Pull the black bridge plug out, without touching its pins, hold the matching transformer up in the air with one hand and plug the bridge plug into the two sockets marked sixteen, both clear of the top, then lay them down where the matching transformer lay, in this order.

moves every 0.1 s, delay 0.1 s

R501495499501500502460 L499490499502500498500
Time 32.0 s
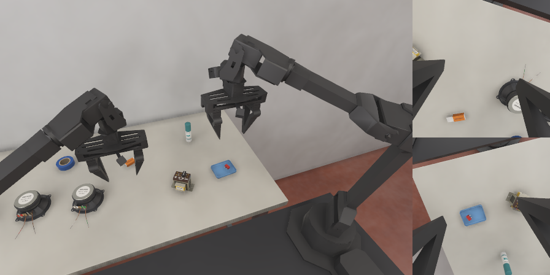C541 R519593358500600500405500468066 L452612340499600499405499468066

R498500501500494503460 L501490499505502498500
R492507503500485504469 L505491500509504498500
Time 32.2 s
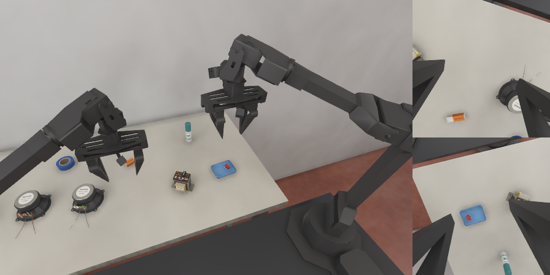C541 R519593358500600500405501467036 L452612340499600499405499468066

R485518506500471507500 L511496501516507498500
R479528510500458509500 L517501501522510497500
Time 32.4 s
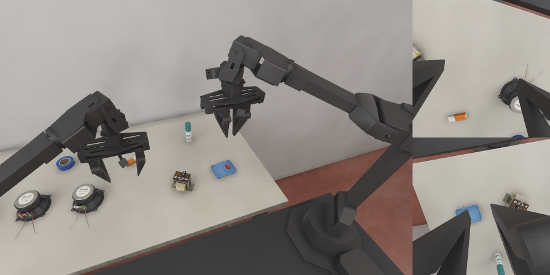C541 R517594358499600500409499459020 L453615341498600501405499469066

R475536513499449511500 L520504501527512497500
R472539514499445511500 L522509502530513497500
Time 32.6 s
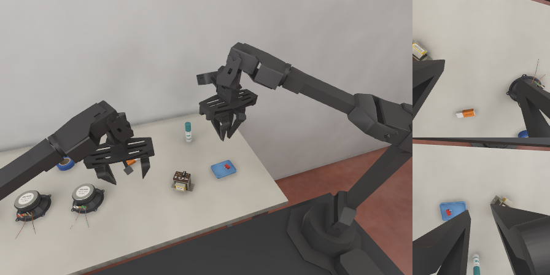C541 R514599360494600499422495438020 L455618341498599512403501474066

R471540514499444511500 L523511503531513497500
R470540514499444512500 L524511504531513497500
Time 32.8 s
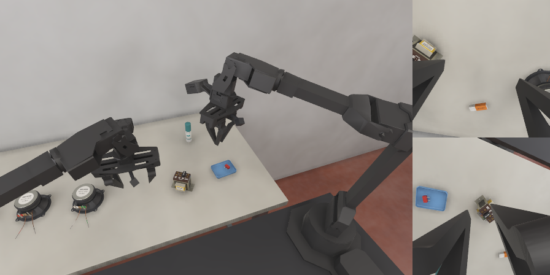C541 R510605362489599496446491416020 L459623342499597526402504481066

R469539515499443512500 L525516504529514497500
R469537516499443513500 L526524504528514499500
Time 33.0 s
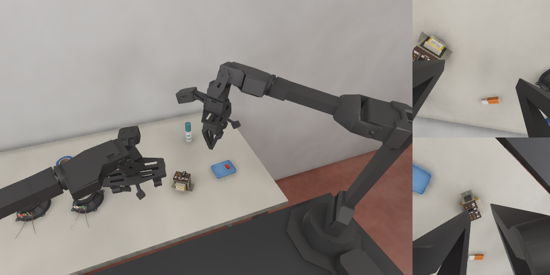C541 R505611364485599491476488404020 L463628343501592540401506488066

R470536516499443513500 L526527505528515500500
R471536516499443512500 L527526506528515500500
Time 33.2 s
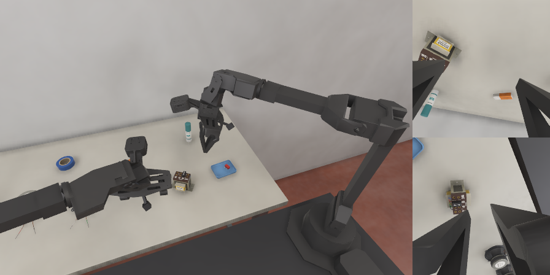C541 R501617366483597485510487401020 L466634344503585552400506496066

R470536515499444512500 L526528509528515500500
R470537514499444512500 L525533511527515501500
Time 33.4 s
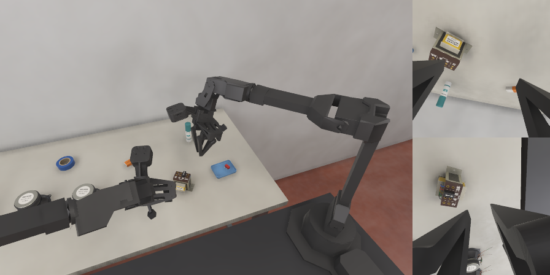C541 R497623368483596479542488410020 L470638345507576564400507504066

R470537513499446512500 L522533515526515501500
R472536513499449511500 L517530520524514502500
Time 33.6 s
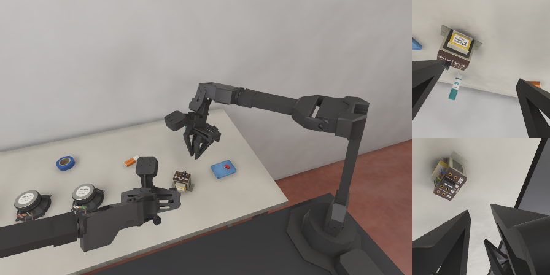C541 R493630370485595474569491428020 L473644347512567574401506511066

R476530512499456510500 L513525521520513502500
R481523510499465508500 L510519519517511502500
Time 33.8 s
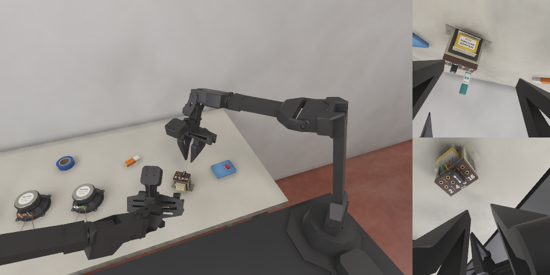C541 R488636372488594469587495450020 L476649350517557581402504518066

R487513508499476506500 L506512514512508502500
R491505505
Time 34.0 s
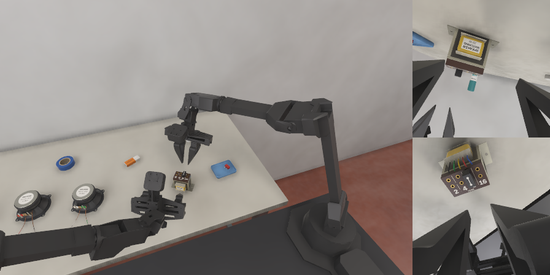C541 R486641374491594467595498468020 L478652353521550584403501523066

hold
hold
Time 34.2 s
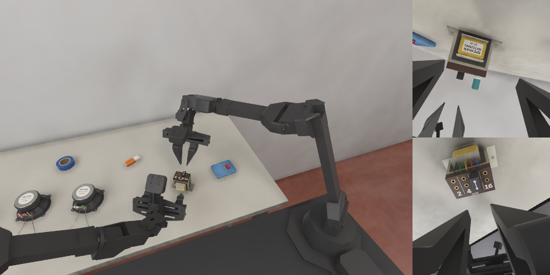C541 R485642374492594465597499475020 L478653354522547585403499526066

R498495502 L500498502
R500499502501500500500 L504497506500501499500
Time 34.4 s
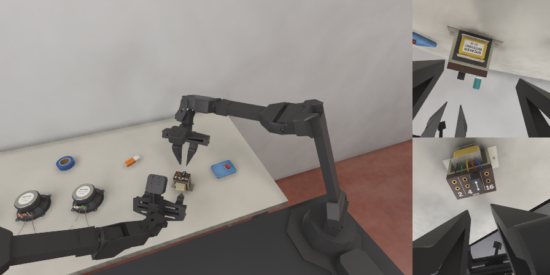C541 R485643374492593465597499475020 L478653354523547585403499526066

R502503503502500498500 L508496511500502498500
R502507504503500497500 L513495518
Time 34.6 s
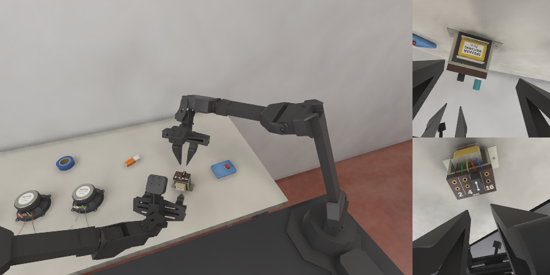C541 R485643375493594466597499475020 L478654354523547585404499527066

R501509505504500497500 L516495523501503497500
R500510504504500498500 L516498525501503498500
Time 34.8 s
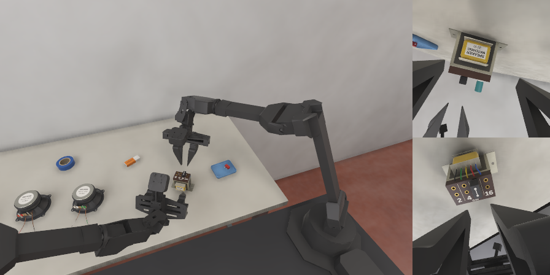C541 R486644375495594467597497475020 L480654357524548585404499528066

R500510504504500498500 L515500525
R500508503504500499500 L511500522
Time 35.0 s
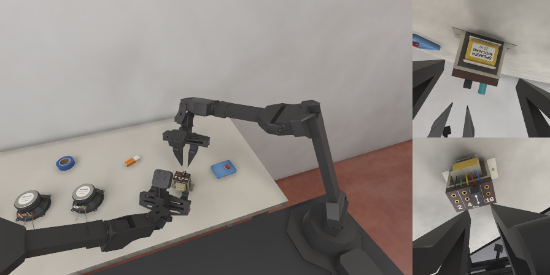C541 R486646376496595469597496475020 L482655360526548584404500530066

R500505503503500499500 L508499517
R499502502 L505496512
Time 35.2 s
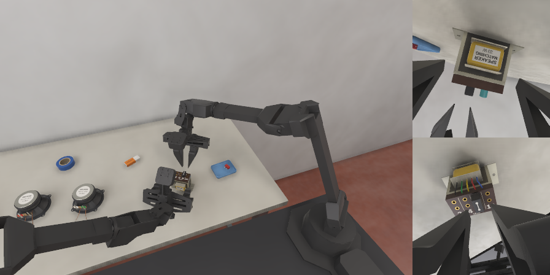C541 R486648377497596471597495476020 L484657363526548584405499530066

L504494508
hold
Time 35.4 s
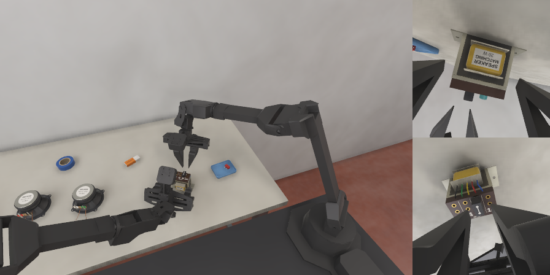C541 R486648377498596471597495476020 L484658364526548584405499530066

hold
R495494497501501503500 L503489507
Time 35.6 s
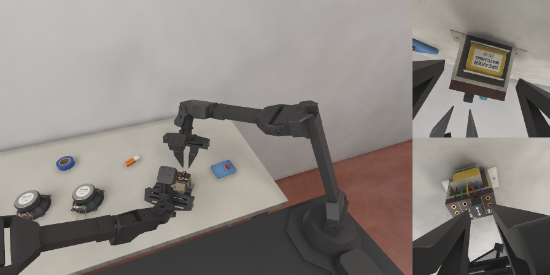C541 R486649377498596471597495476020 L484658364526548584405499530066

R493491494502502504500 L504488511502501498500
R493496493501501504500 L505492518
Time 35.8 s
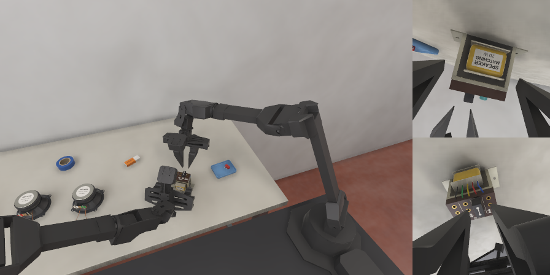C541 R486649377498596471597495475020 L484658365526548584405499530066

R495500494500500503500 L507497523
R497501496 L507500524
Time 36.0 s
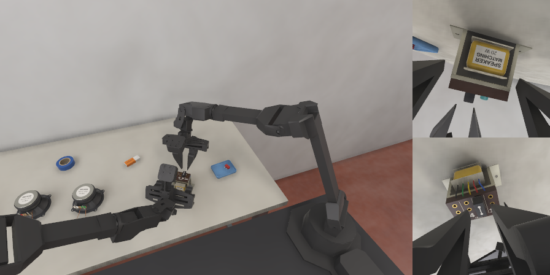C541 R485650376497596472597495474020 L485658367527547584405500531066

R498501497 L507501522
R498500497 L505499517
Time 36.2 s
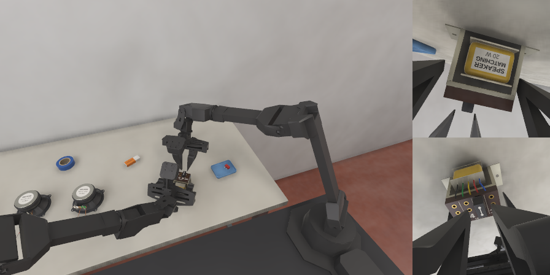C541 R485651376496596471597496475020 L486659370527547584405499531066

R498499497 L504496512
L504493508
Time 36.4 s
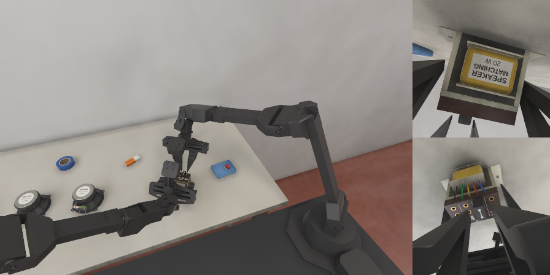C541 R485651375496596471597496474020 L486661372527547584405500531066

R497496498501499501500
hold
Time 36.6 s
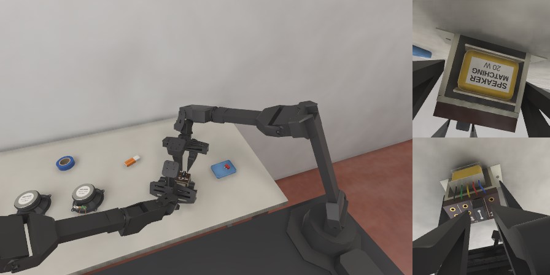C541 R485652375496596471597496475020 L486661373527547584405500531066

hold
R497496498 L502485503502500498460
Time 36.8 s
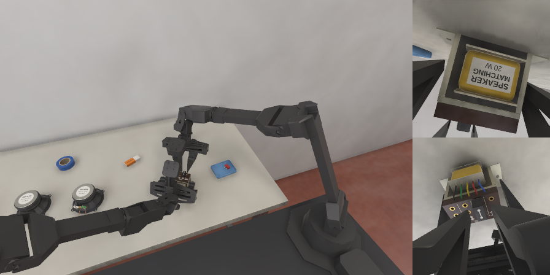C541 R485652375497596471597496475020 L486661373527547584405500531066

R497496497 L502480502502501498460
R496499496501500502500 L502479502502501498460
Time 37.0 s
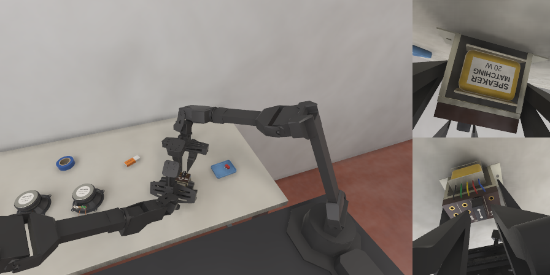C541 R485652375497596472597496475020 L486661373527547584405500530055

R496501496 L503479502502501498490
R497501497 L503479502502501498490
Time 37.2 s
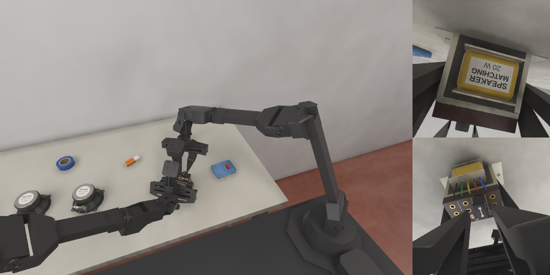C541 R484652374496596472597496475020 L486661373527547584405500531055

L503479502503501498490
hold
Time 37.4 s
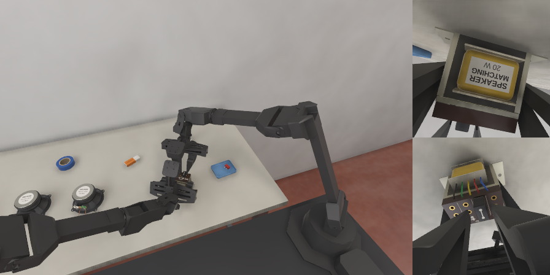C541 R484653374496596472597497475020 L486661373527548584405500531055

hold
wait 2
R497494500501500502480
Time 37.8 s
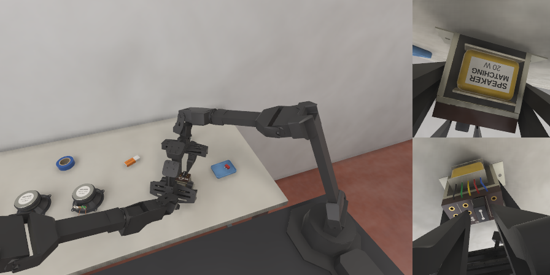C541 R484653374496596472597497475020 L486661373527548584405500531055

R497492501
R497491502
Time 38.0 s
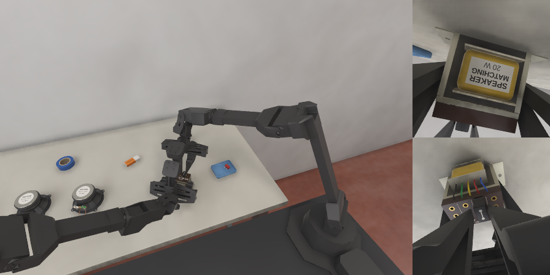C541 R484653374496596472597497475009 L486661373527547584405500531055

L503479501
hold
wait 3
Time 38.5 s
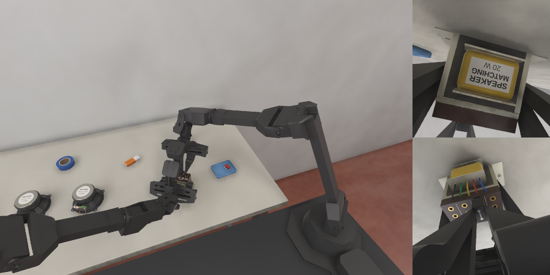C541 R484653374496596472597497475009 L486661373527547584405500531055

R494481502503500504500 L501488500501501499500
R491472502504500506500 L500497499500501500500
R490466502505500507500 L499504498499500501500
R489462502505500508500 L498509497498500501500
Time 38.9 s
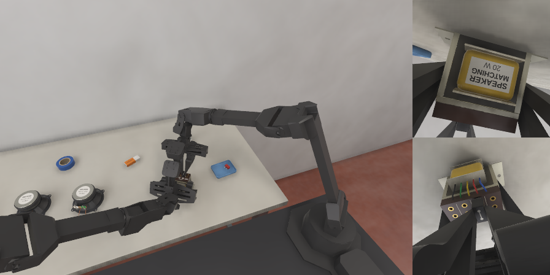C541 R484653374497596473597496475009 L486661373527547584405500531055

R489460501 L498510497
R489459501 L499511497
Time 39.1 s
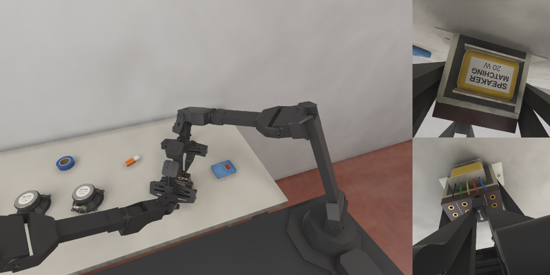C541 R484653374497596474597496475009 L486661373527547584405500531055

R490461501503500509500 L499509497
R494468500502500507500 L500505497499501501500
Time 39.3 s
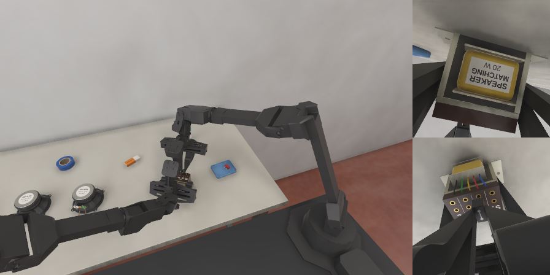C541 R483650374496597474597497475009 L486661373527547584405500531055

R498476500500500505500 L501496498500501500500
R500480501500500503500 L502487500501501499500
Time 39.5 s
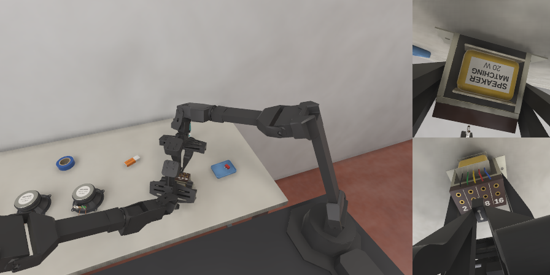C541 R483649374495597474597499475009 L486661373527547584405500531055

R500481502500500503500 L503485500502501498500
hold
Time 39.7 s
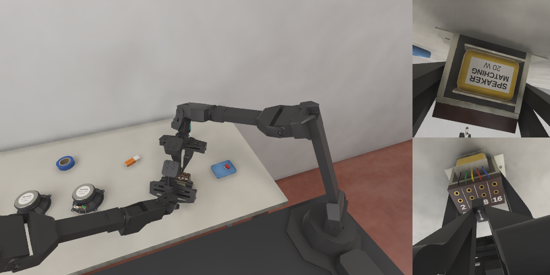C541 R483649374495596473597498475009 L486661373527547584405500531055

hold
R497483502
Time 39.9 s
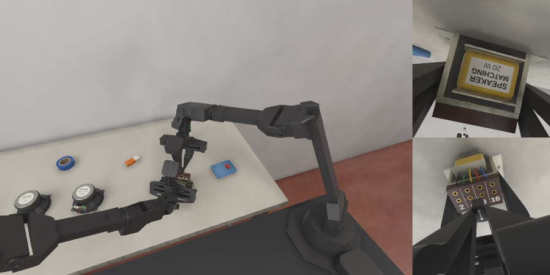C541 R483648374496596473597497475009 L486661373527547584405500531055

R497484502 L503481501
R498486502501500503500 L505462505504501495500
R499487502 L508443508507501493500
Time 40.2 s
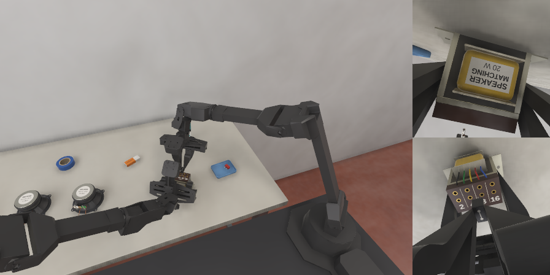C541 R483648374495596473597497475009 L486661373527547584405500531055

R498484502 L509435509508501492500
R498480503501501504500 L510431509508500491500
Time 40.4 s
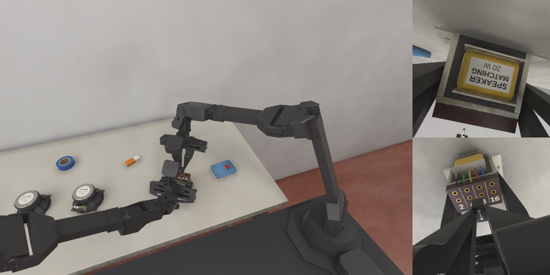C541 R483648374496596473597497475009 L486661373527547584405499531055

R498476503 L509428509
R499473503 L508426508
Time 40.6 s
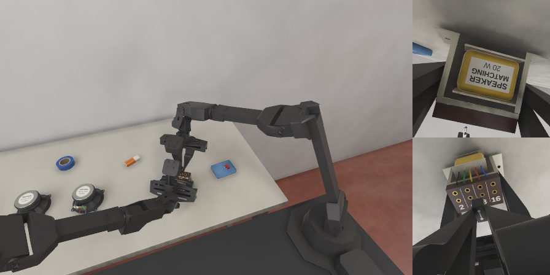C541 R484648374496596472597497475009 L487660374527547584405500531055

R500470502 L507424507
R500467502501501504500 L506421506
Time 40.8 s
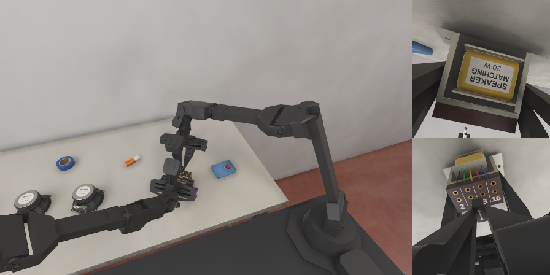C541 R484647374496596472597497475009 L487660374527548584405499531055

R500465502 L506417506
R501463502 L506413506
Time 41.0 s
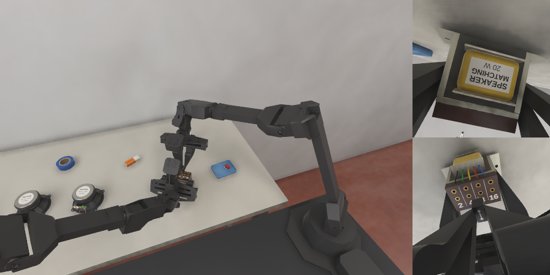C541 R484646374497596471597496475009 L487660374527549583405499531055

R501462502 L506408506
R501462501 L506403507
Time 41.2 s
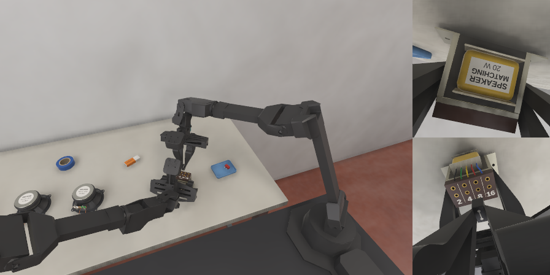C541 R485644374497596471597495475009 L486661374526550583405498531055

R501462501 L507399507
R501462501 L507394507
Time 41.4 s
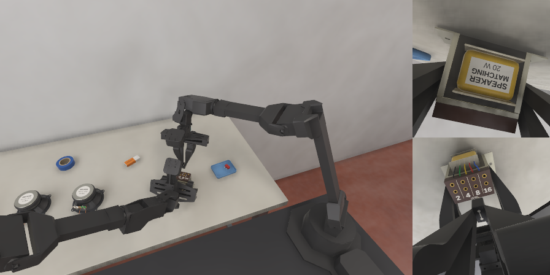C541 R485642374497596471597495475009 L486661373526550582405497531055

R501462501502501505500 L507391507
R501462501 L506387507
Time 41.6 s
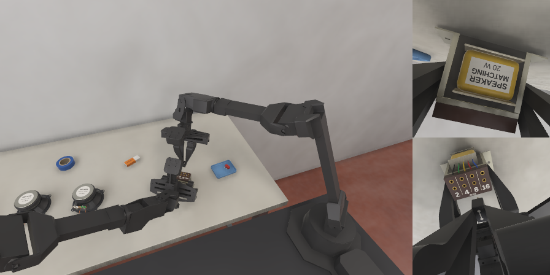C541 R486640374497596471597495475009 L486661373525551582405497531055

R498493500501500503500 L503483502503500497500
L503483502503500497500
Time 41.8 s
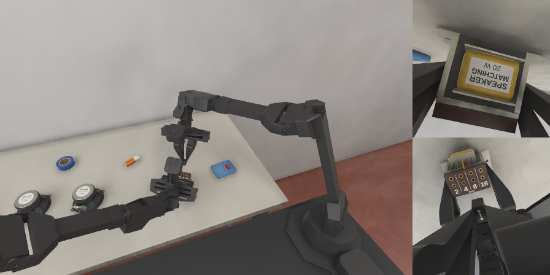C541 R486638374497595470596495474009 L486661373525552582405496531055

hold
hold
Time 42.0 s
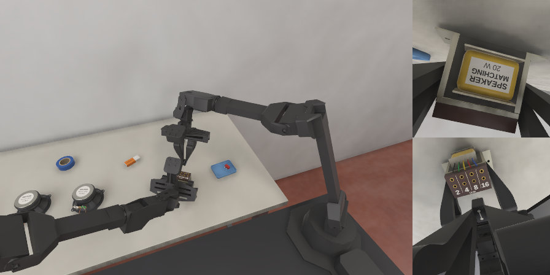C541 R486639375496596471597496474009 L486661373525551582405498531055

hold
R499489501 L506465505505501496500
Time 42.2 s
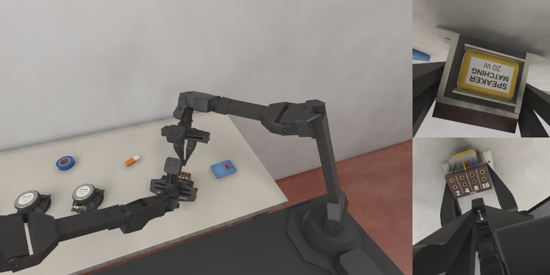C541 R486639375496596471597496474009 L486661373525551582405497531055

R501484503501499503500 L510450508507501495500
R502480505 L512443510507501494500
R503477506 L514438511
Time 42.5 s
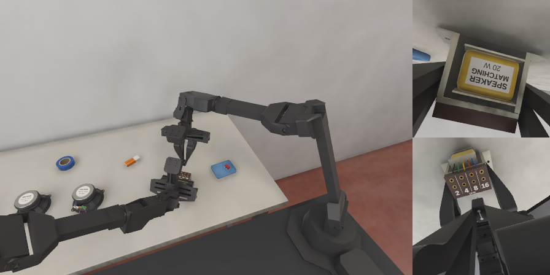C541 R486639375497596471597496475009 L487660374525551582405497531055

R505475506 L513438511507500493500
R506474505502500504500 L512439511507500493500
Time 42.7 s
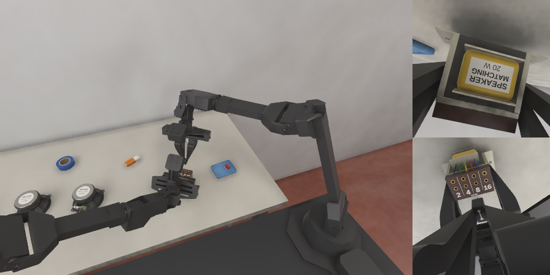C541 R487638375497595470597495475009 L488657375526550582405497532055

R507473506 L511439510507500493500
R507470506 L510440510
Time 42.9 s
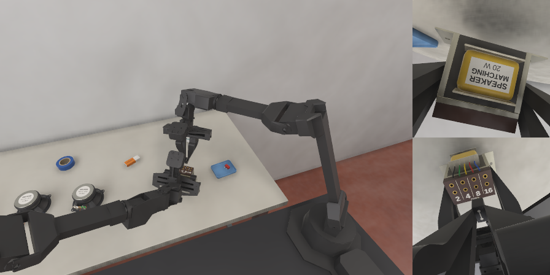C541 R488638376498595470597494475009 L489654376526549583405498531055

R508468506 L510440509507500493500
R508467506 L510440509
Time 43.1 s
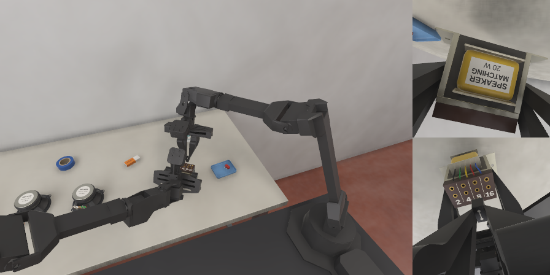C541 R489637377497595470597495475009 L490652376527549583405498532055

R508467505 L510441509
R507466505 L509441508
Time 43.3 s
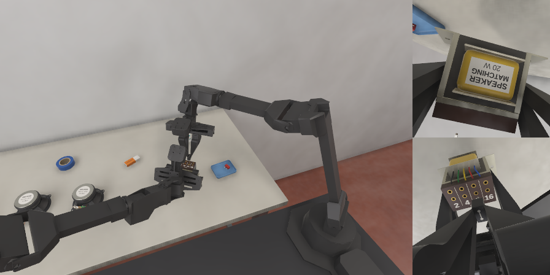C541 R490635377498595469597494475009 L491649377527548583405499531055

R507466505503499506500 L508443507506500494500
R507466505 L508445507506500494500
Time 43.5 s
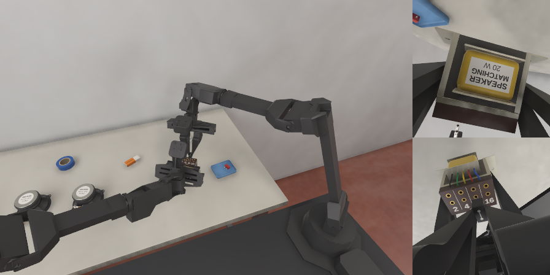C541 R491634378498595469597494475009 L492645378527547584405499531055

R507467506 L507446506
R507468505 L507447505506501494500
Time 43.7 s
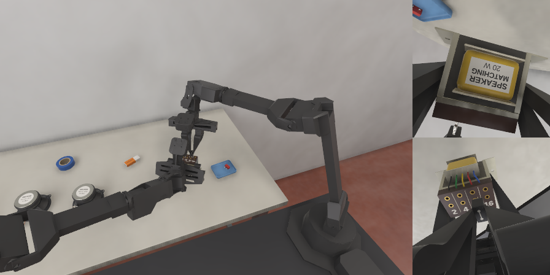C541 R492632379497595469597495475009 L493643379527547584405499531055

R506469504 L506451504
R505471503 L505453504
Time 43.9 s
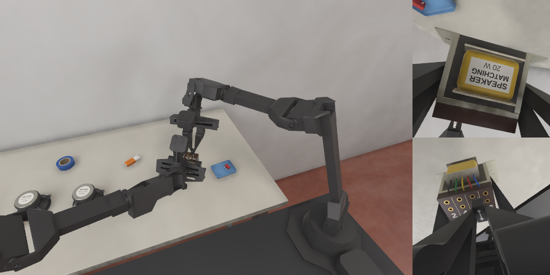C541 R493631380497595469597495475009 L493641379528546584405500532055

L504455503506500495500
hold
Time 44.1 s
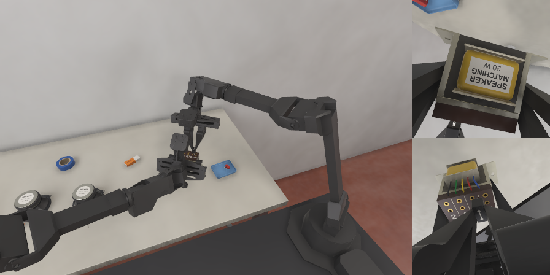C541 R494630380497595469597495475009 L494639379528546584405500532055

hold
hold
R502478498502501504500
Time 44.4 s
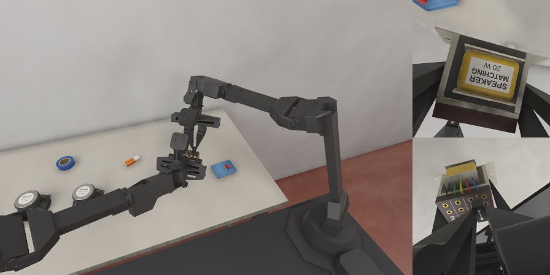C541 R494629380497595469597495475009 L494639379528546584405500531055

R503479496501502502500
R504480495500502501500
R504480495
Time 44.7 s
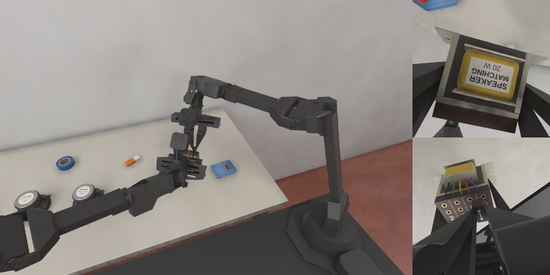C541 R494629380498595469597494475009 L494639379528546584405500531055

R503480497501501503500
hold
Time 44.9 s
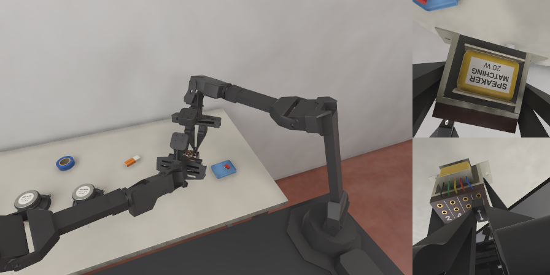C541 R495629379499595468596492474009 L494639379528546584405500531055

hold
R501482499503501504500 L503461502
R501484500504500504500
R501486500504500505500
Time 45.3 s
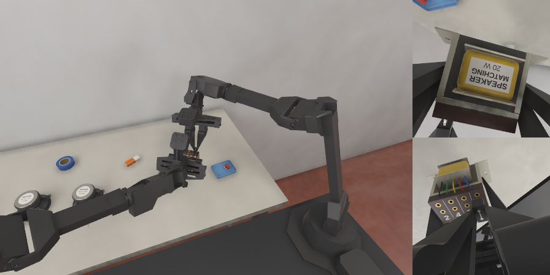C541 R495629379499595467596492474009 L494639379528546584405500531055

R501487500
R501488499
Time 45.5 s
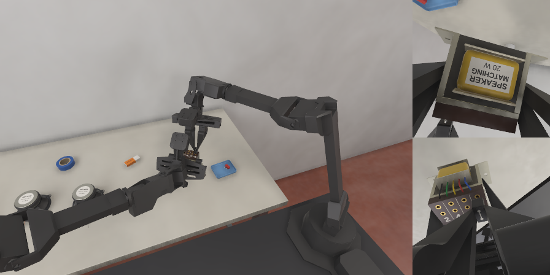C541 R495630379499595468596492473009 L494639379528546584405500531055

R501490500503500504500
hold
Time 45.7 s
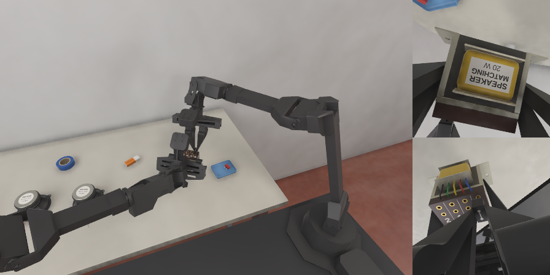C541 R495630379498595468596493473009 L494639379528546584405500531055

R501489500
hold
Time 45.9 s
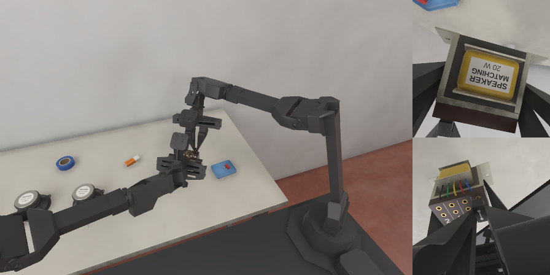C541 R495630379498595469596493473009 L494639379528546584405500531055

hold
R501496500501500501500 L503457503506501494500
R502502500500501500500 L503452503
R502506500 L503450503507501493500
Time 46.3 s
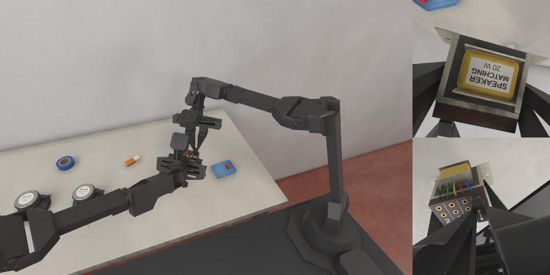C541 R495630379498595469596494473009 L494639379528546584405500531055

R502508501499501501500 L503447504
R502508501 L503444504
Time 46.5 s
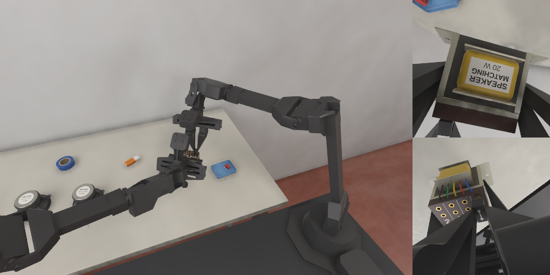C541 R495631379498595468596493473009 L494639379528547584405500532055

R502508501 L504441504
R502508501 L504438504509500492500
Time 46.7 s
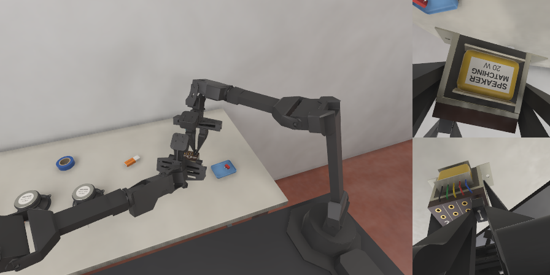C541 R495632379497595468596494472009 L494640379528547584405500532055

R503508502 L504436504
L505434504
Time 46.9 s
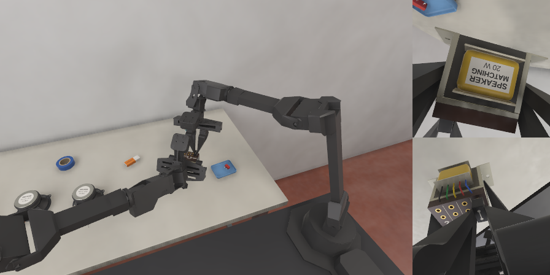C541 R495633379496594467596494472009 L494641379527548584405499532055

L505433505510501490500
hold
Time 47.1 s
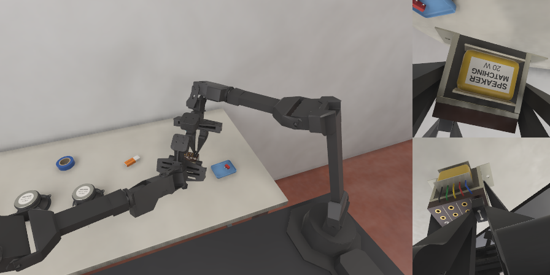C541 R495633379496594467596495472009 L494641379527548584405499531055

hold
R502508501500501499500 L505434504
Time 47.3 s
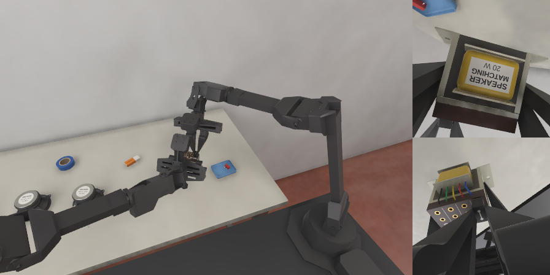C541 R495633379496594467596495473009 L494640379527548584405499531055

R502511500 L505433504
R502513500 L505432504
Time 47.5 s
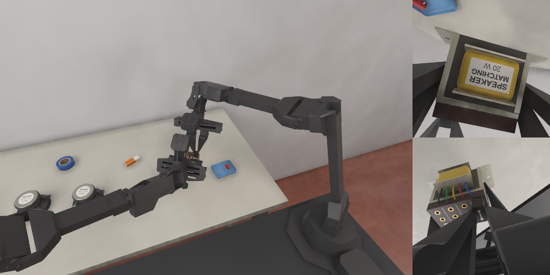C541 R495633379496594467596495472009 L494640379527547584405500531055

R502513499500500500500 L505431504
L505429504
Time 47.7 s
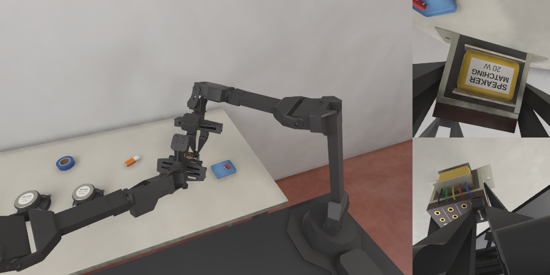C541 R495634379495594467596495472009 L494641379527548584405499531055

R502511500
hold
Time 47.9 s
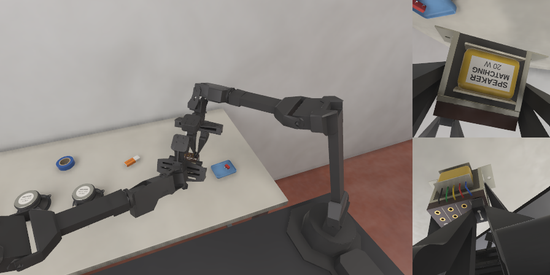C541 R495635379494594468596496472009 L494641379527548584405499531055

hold
R500502501500499499500 L504438505509501491500
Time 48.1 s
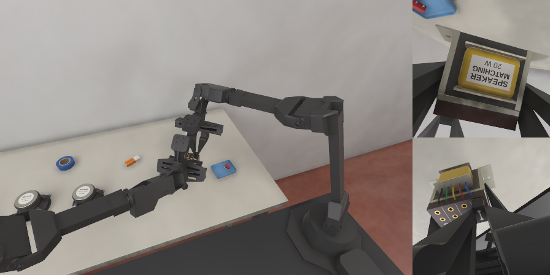C541 R495635379494594468596497472009 L494641379527548583405499531055

R499495501500499500500 L504447504508501493500
R498492501501499501500 L503453504
R497490500 L503457504507501494500
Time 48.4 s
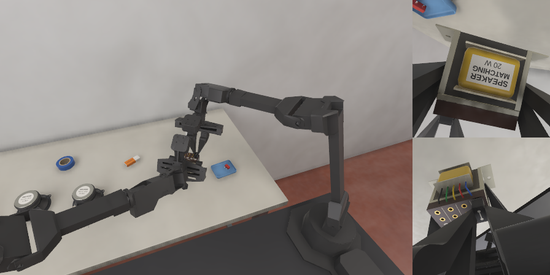C541 R496635379494594468596497472009 L494641379527548584405499531055

hold
L502460503
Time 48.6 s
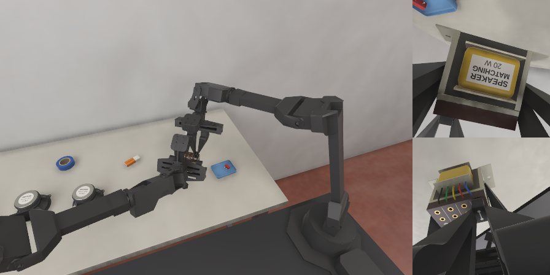C541 R496634379494594468596497472009 L494641379527547584405500531055

hold
R497493499
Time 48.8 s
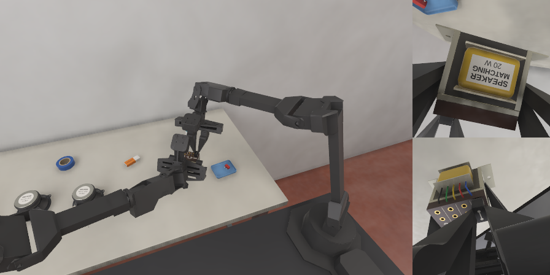C541 R496634379494595468596496472009 L494640380528546584405500531055

R497493499501499502510 L502460502
R498491500501500502509 L502457503
R499490501 L502454503507501495500
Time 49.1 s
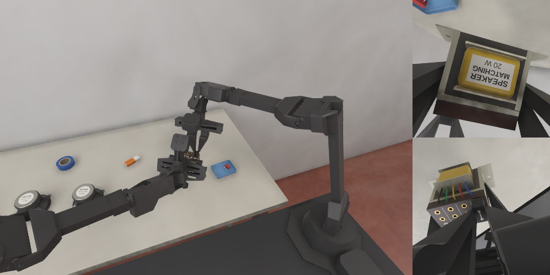C541 R496634379494595468596496472018 L494640380528546584405500531055

R499491502 L502455503
R500492503501500501500 L501457503507501495500
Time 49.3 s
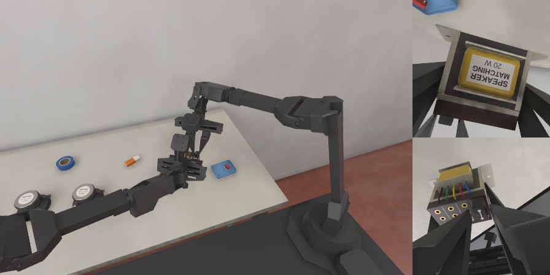C541 R496634379494595468596496472018 L494640379528546584405500532055

R500489506 L500461502
R501484510 L499467500
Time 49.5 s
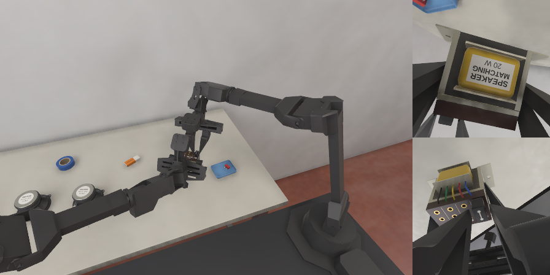C541 R496634379494595468596496472018 L494640380528546585405499532055

R500480516 L496476499
R499477520 L494483498505500496500
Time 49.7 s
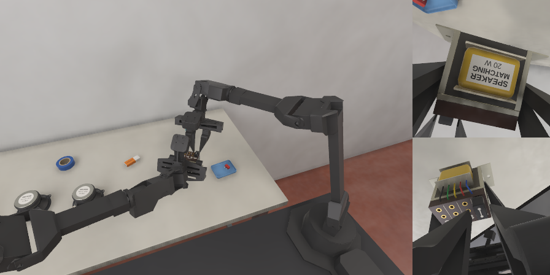C541 R496632380494595468596496472018 L494641380528545585405499532055

R501476525 L492488497
R504478529 L491491497
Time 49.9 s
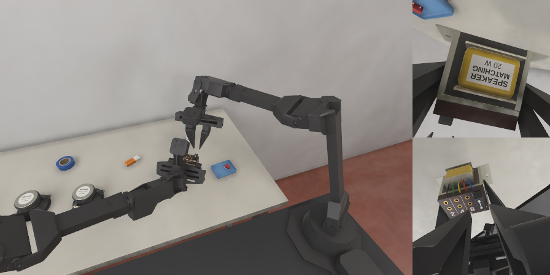C541 R496630383494595468596496472018 L493645379528545585405500531055

R506481531 L491492496
R507484530 L491490496506500496500
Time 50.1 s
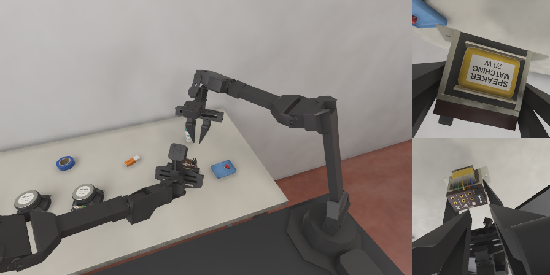C541 R496627386494595468596496472018 L491649378527546585405500531055

R507487526 L493485497
R506489521 L495481498
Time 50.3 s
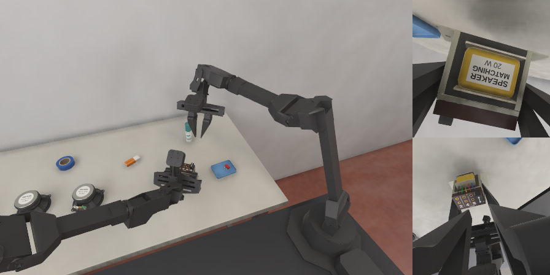C541 R497625391494595468596496472018 L490654377527546585405500530055

R504491516 L497479499505501497500
R503492512 L498480499504501498500
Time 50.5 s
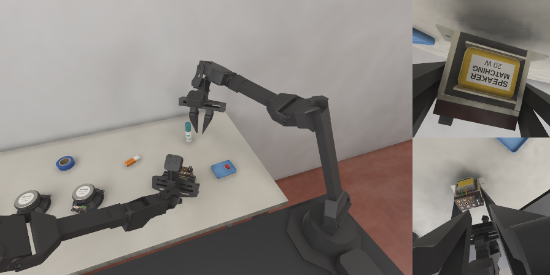C541 R498624394494595468596496472018 L488657376527545585405500530055

R502493509 L498488499503501499500
L497496499502501499500
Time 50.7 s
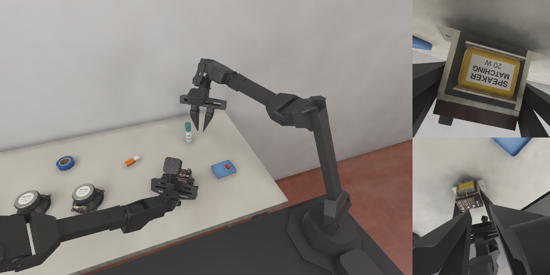C541 R499623396494595468596496472018 L487659375527545585405499530055

L498495500502501499500
R500494502
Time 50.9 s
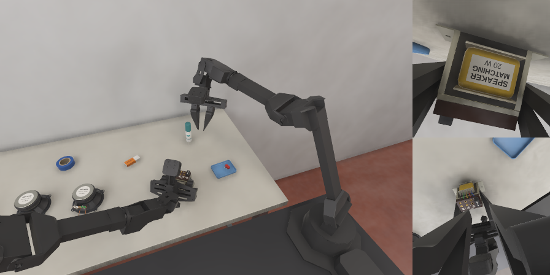C541 R499623397494595468596496472018 L486661375526546585405499530055

hold
hold
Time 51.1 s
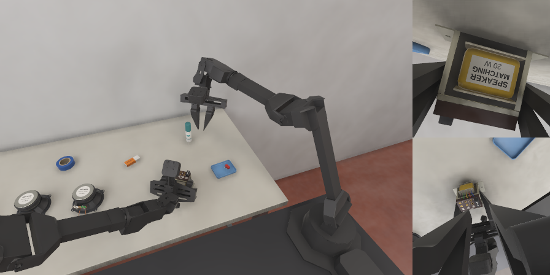C541 R499623397494595468596496472018 L486661375527545585405500530055

L500487501502501499511
L501482501503501499500
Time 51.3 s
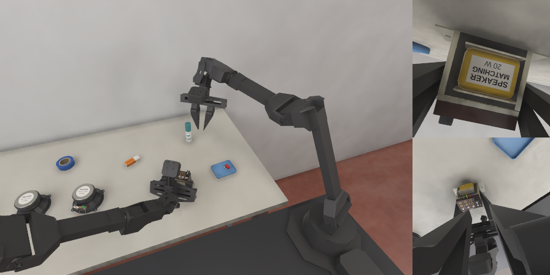C541 R499623397494595468596496472018 L486661375527545585405499530055

L502480501
L502478500
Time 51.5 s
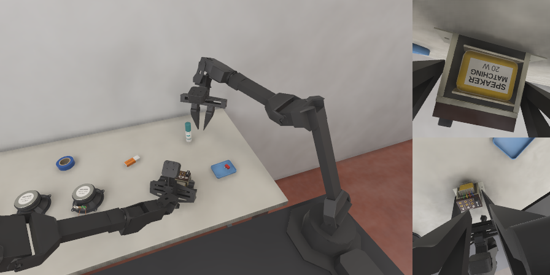C541 R499623397494595468596496472018 L486661374527545585405499531066

L500475495
L498471488
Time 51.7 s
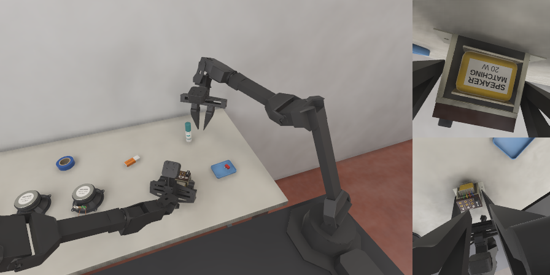C541 R499623397494595468596496472018 L486661374527545585405498531066

L495463480502500497500
L495454474502500496500
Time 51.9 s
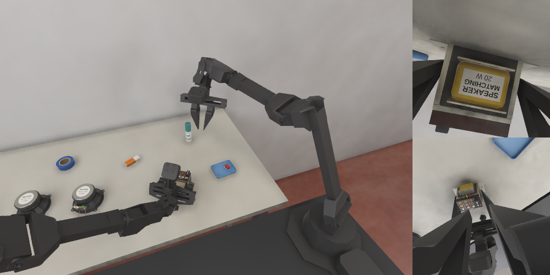C541 R499623397494595468596496472018 L485663373526546585405497531066

L494448470501500496500
L494447469499500497500
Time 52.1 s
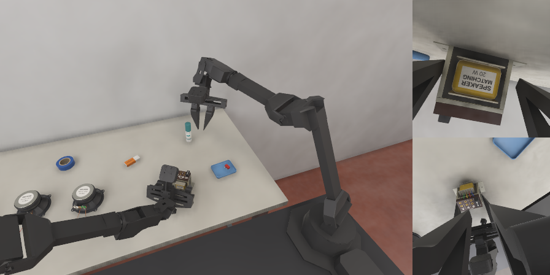C541 R499623397494595468596496472018 L484662369526547584405497531066

L494447470498500498500
L494447472497500498500
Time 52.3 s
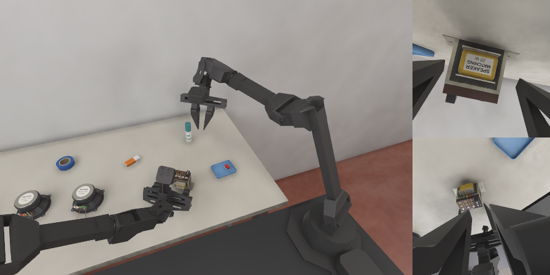C541 R499623397494595468596496472018 L482658364526549583405497531066

L495449477496500498500
L496453482496500497500
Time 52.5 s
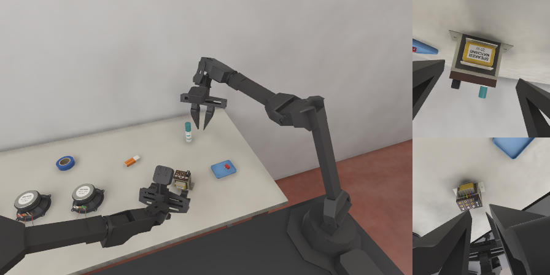C541 R499623397494595468596496472018 L481654360525551582405497531066

L498460489
hold
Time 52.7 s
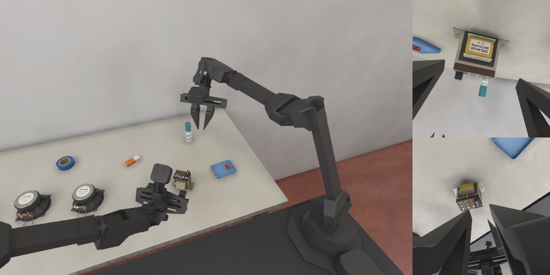C541 R499623397494595468596496472018 L480651357525555580405496532066

L501471497
hold
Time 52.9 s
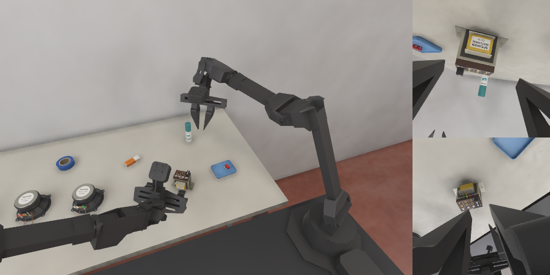C541 R499623397494595468596496472018 L480649355525556579405498531066

hold
hold
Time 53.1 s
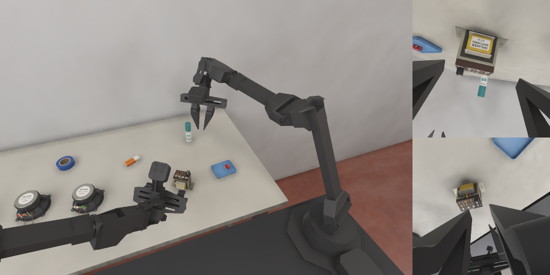C541 R499623397494595468596496472018 L480649355525556579405498531066

hold
hold
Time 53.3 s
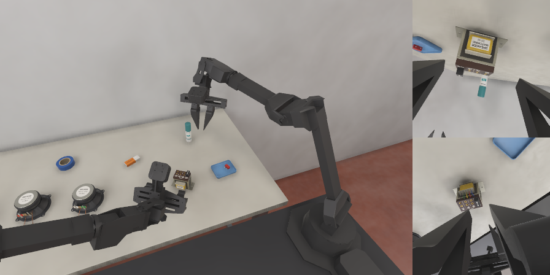C541 R499623397494595468596496472018 L480649355525556579405498531066

hold
hold
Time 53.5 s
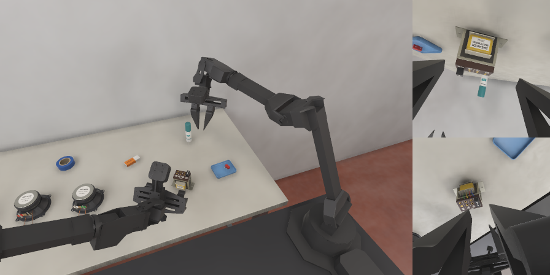C541 R499623397494595468596496472018 L480649355525557579405498531066

hold
hold
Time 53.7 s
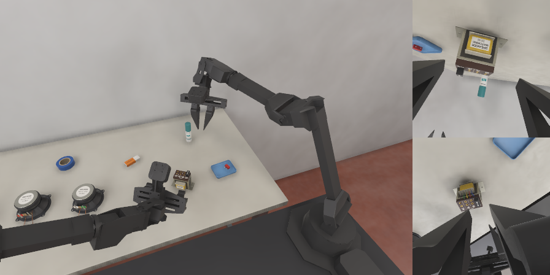C541 R499623398494595468596496472018 L480649355525557579405498531066

done
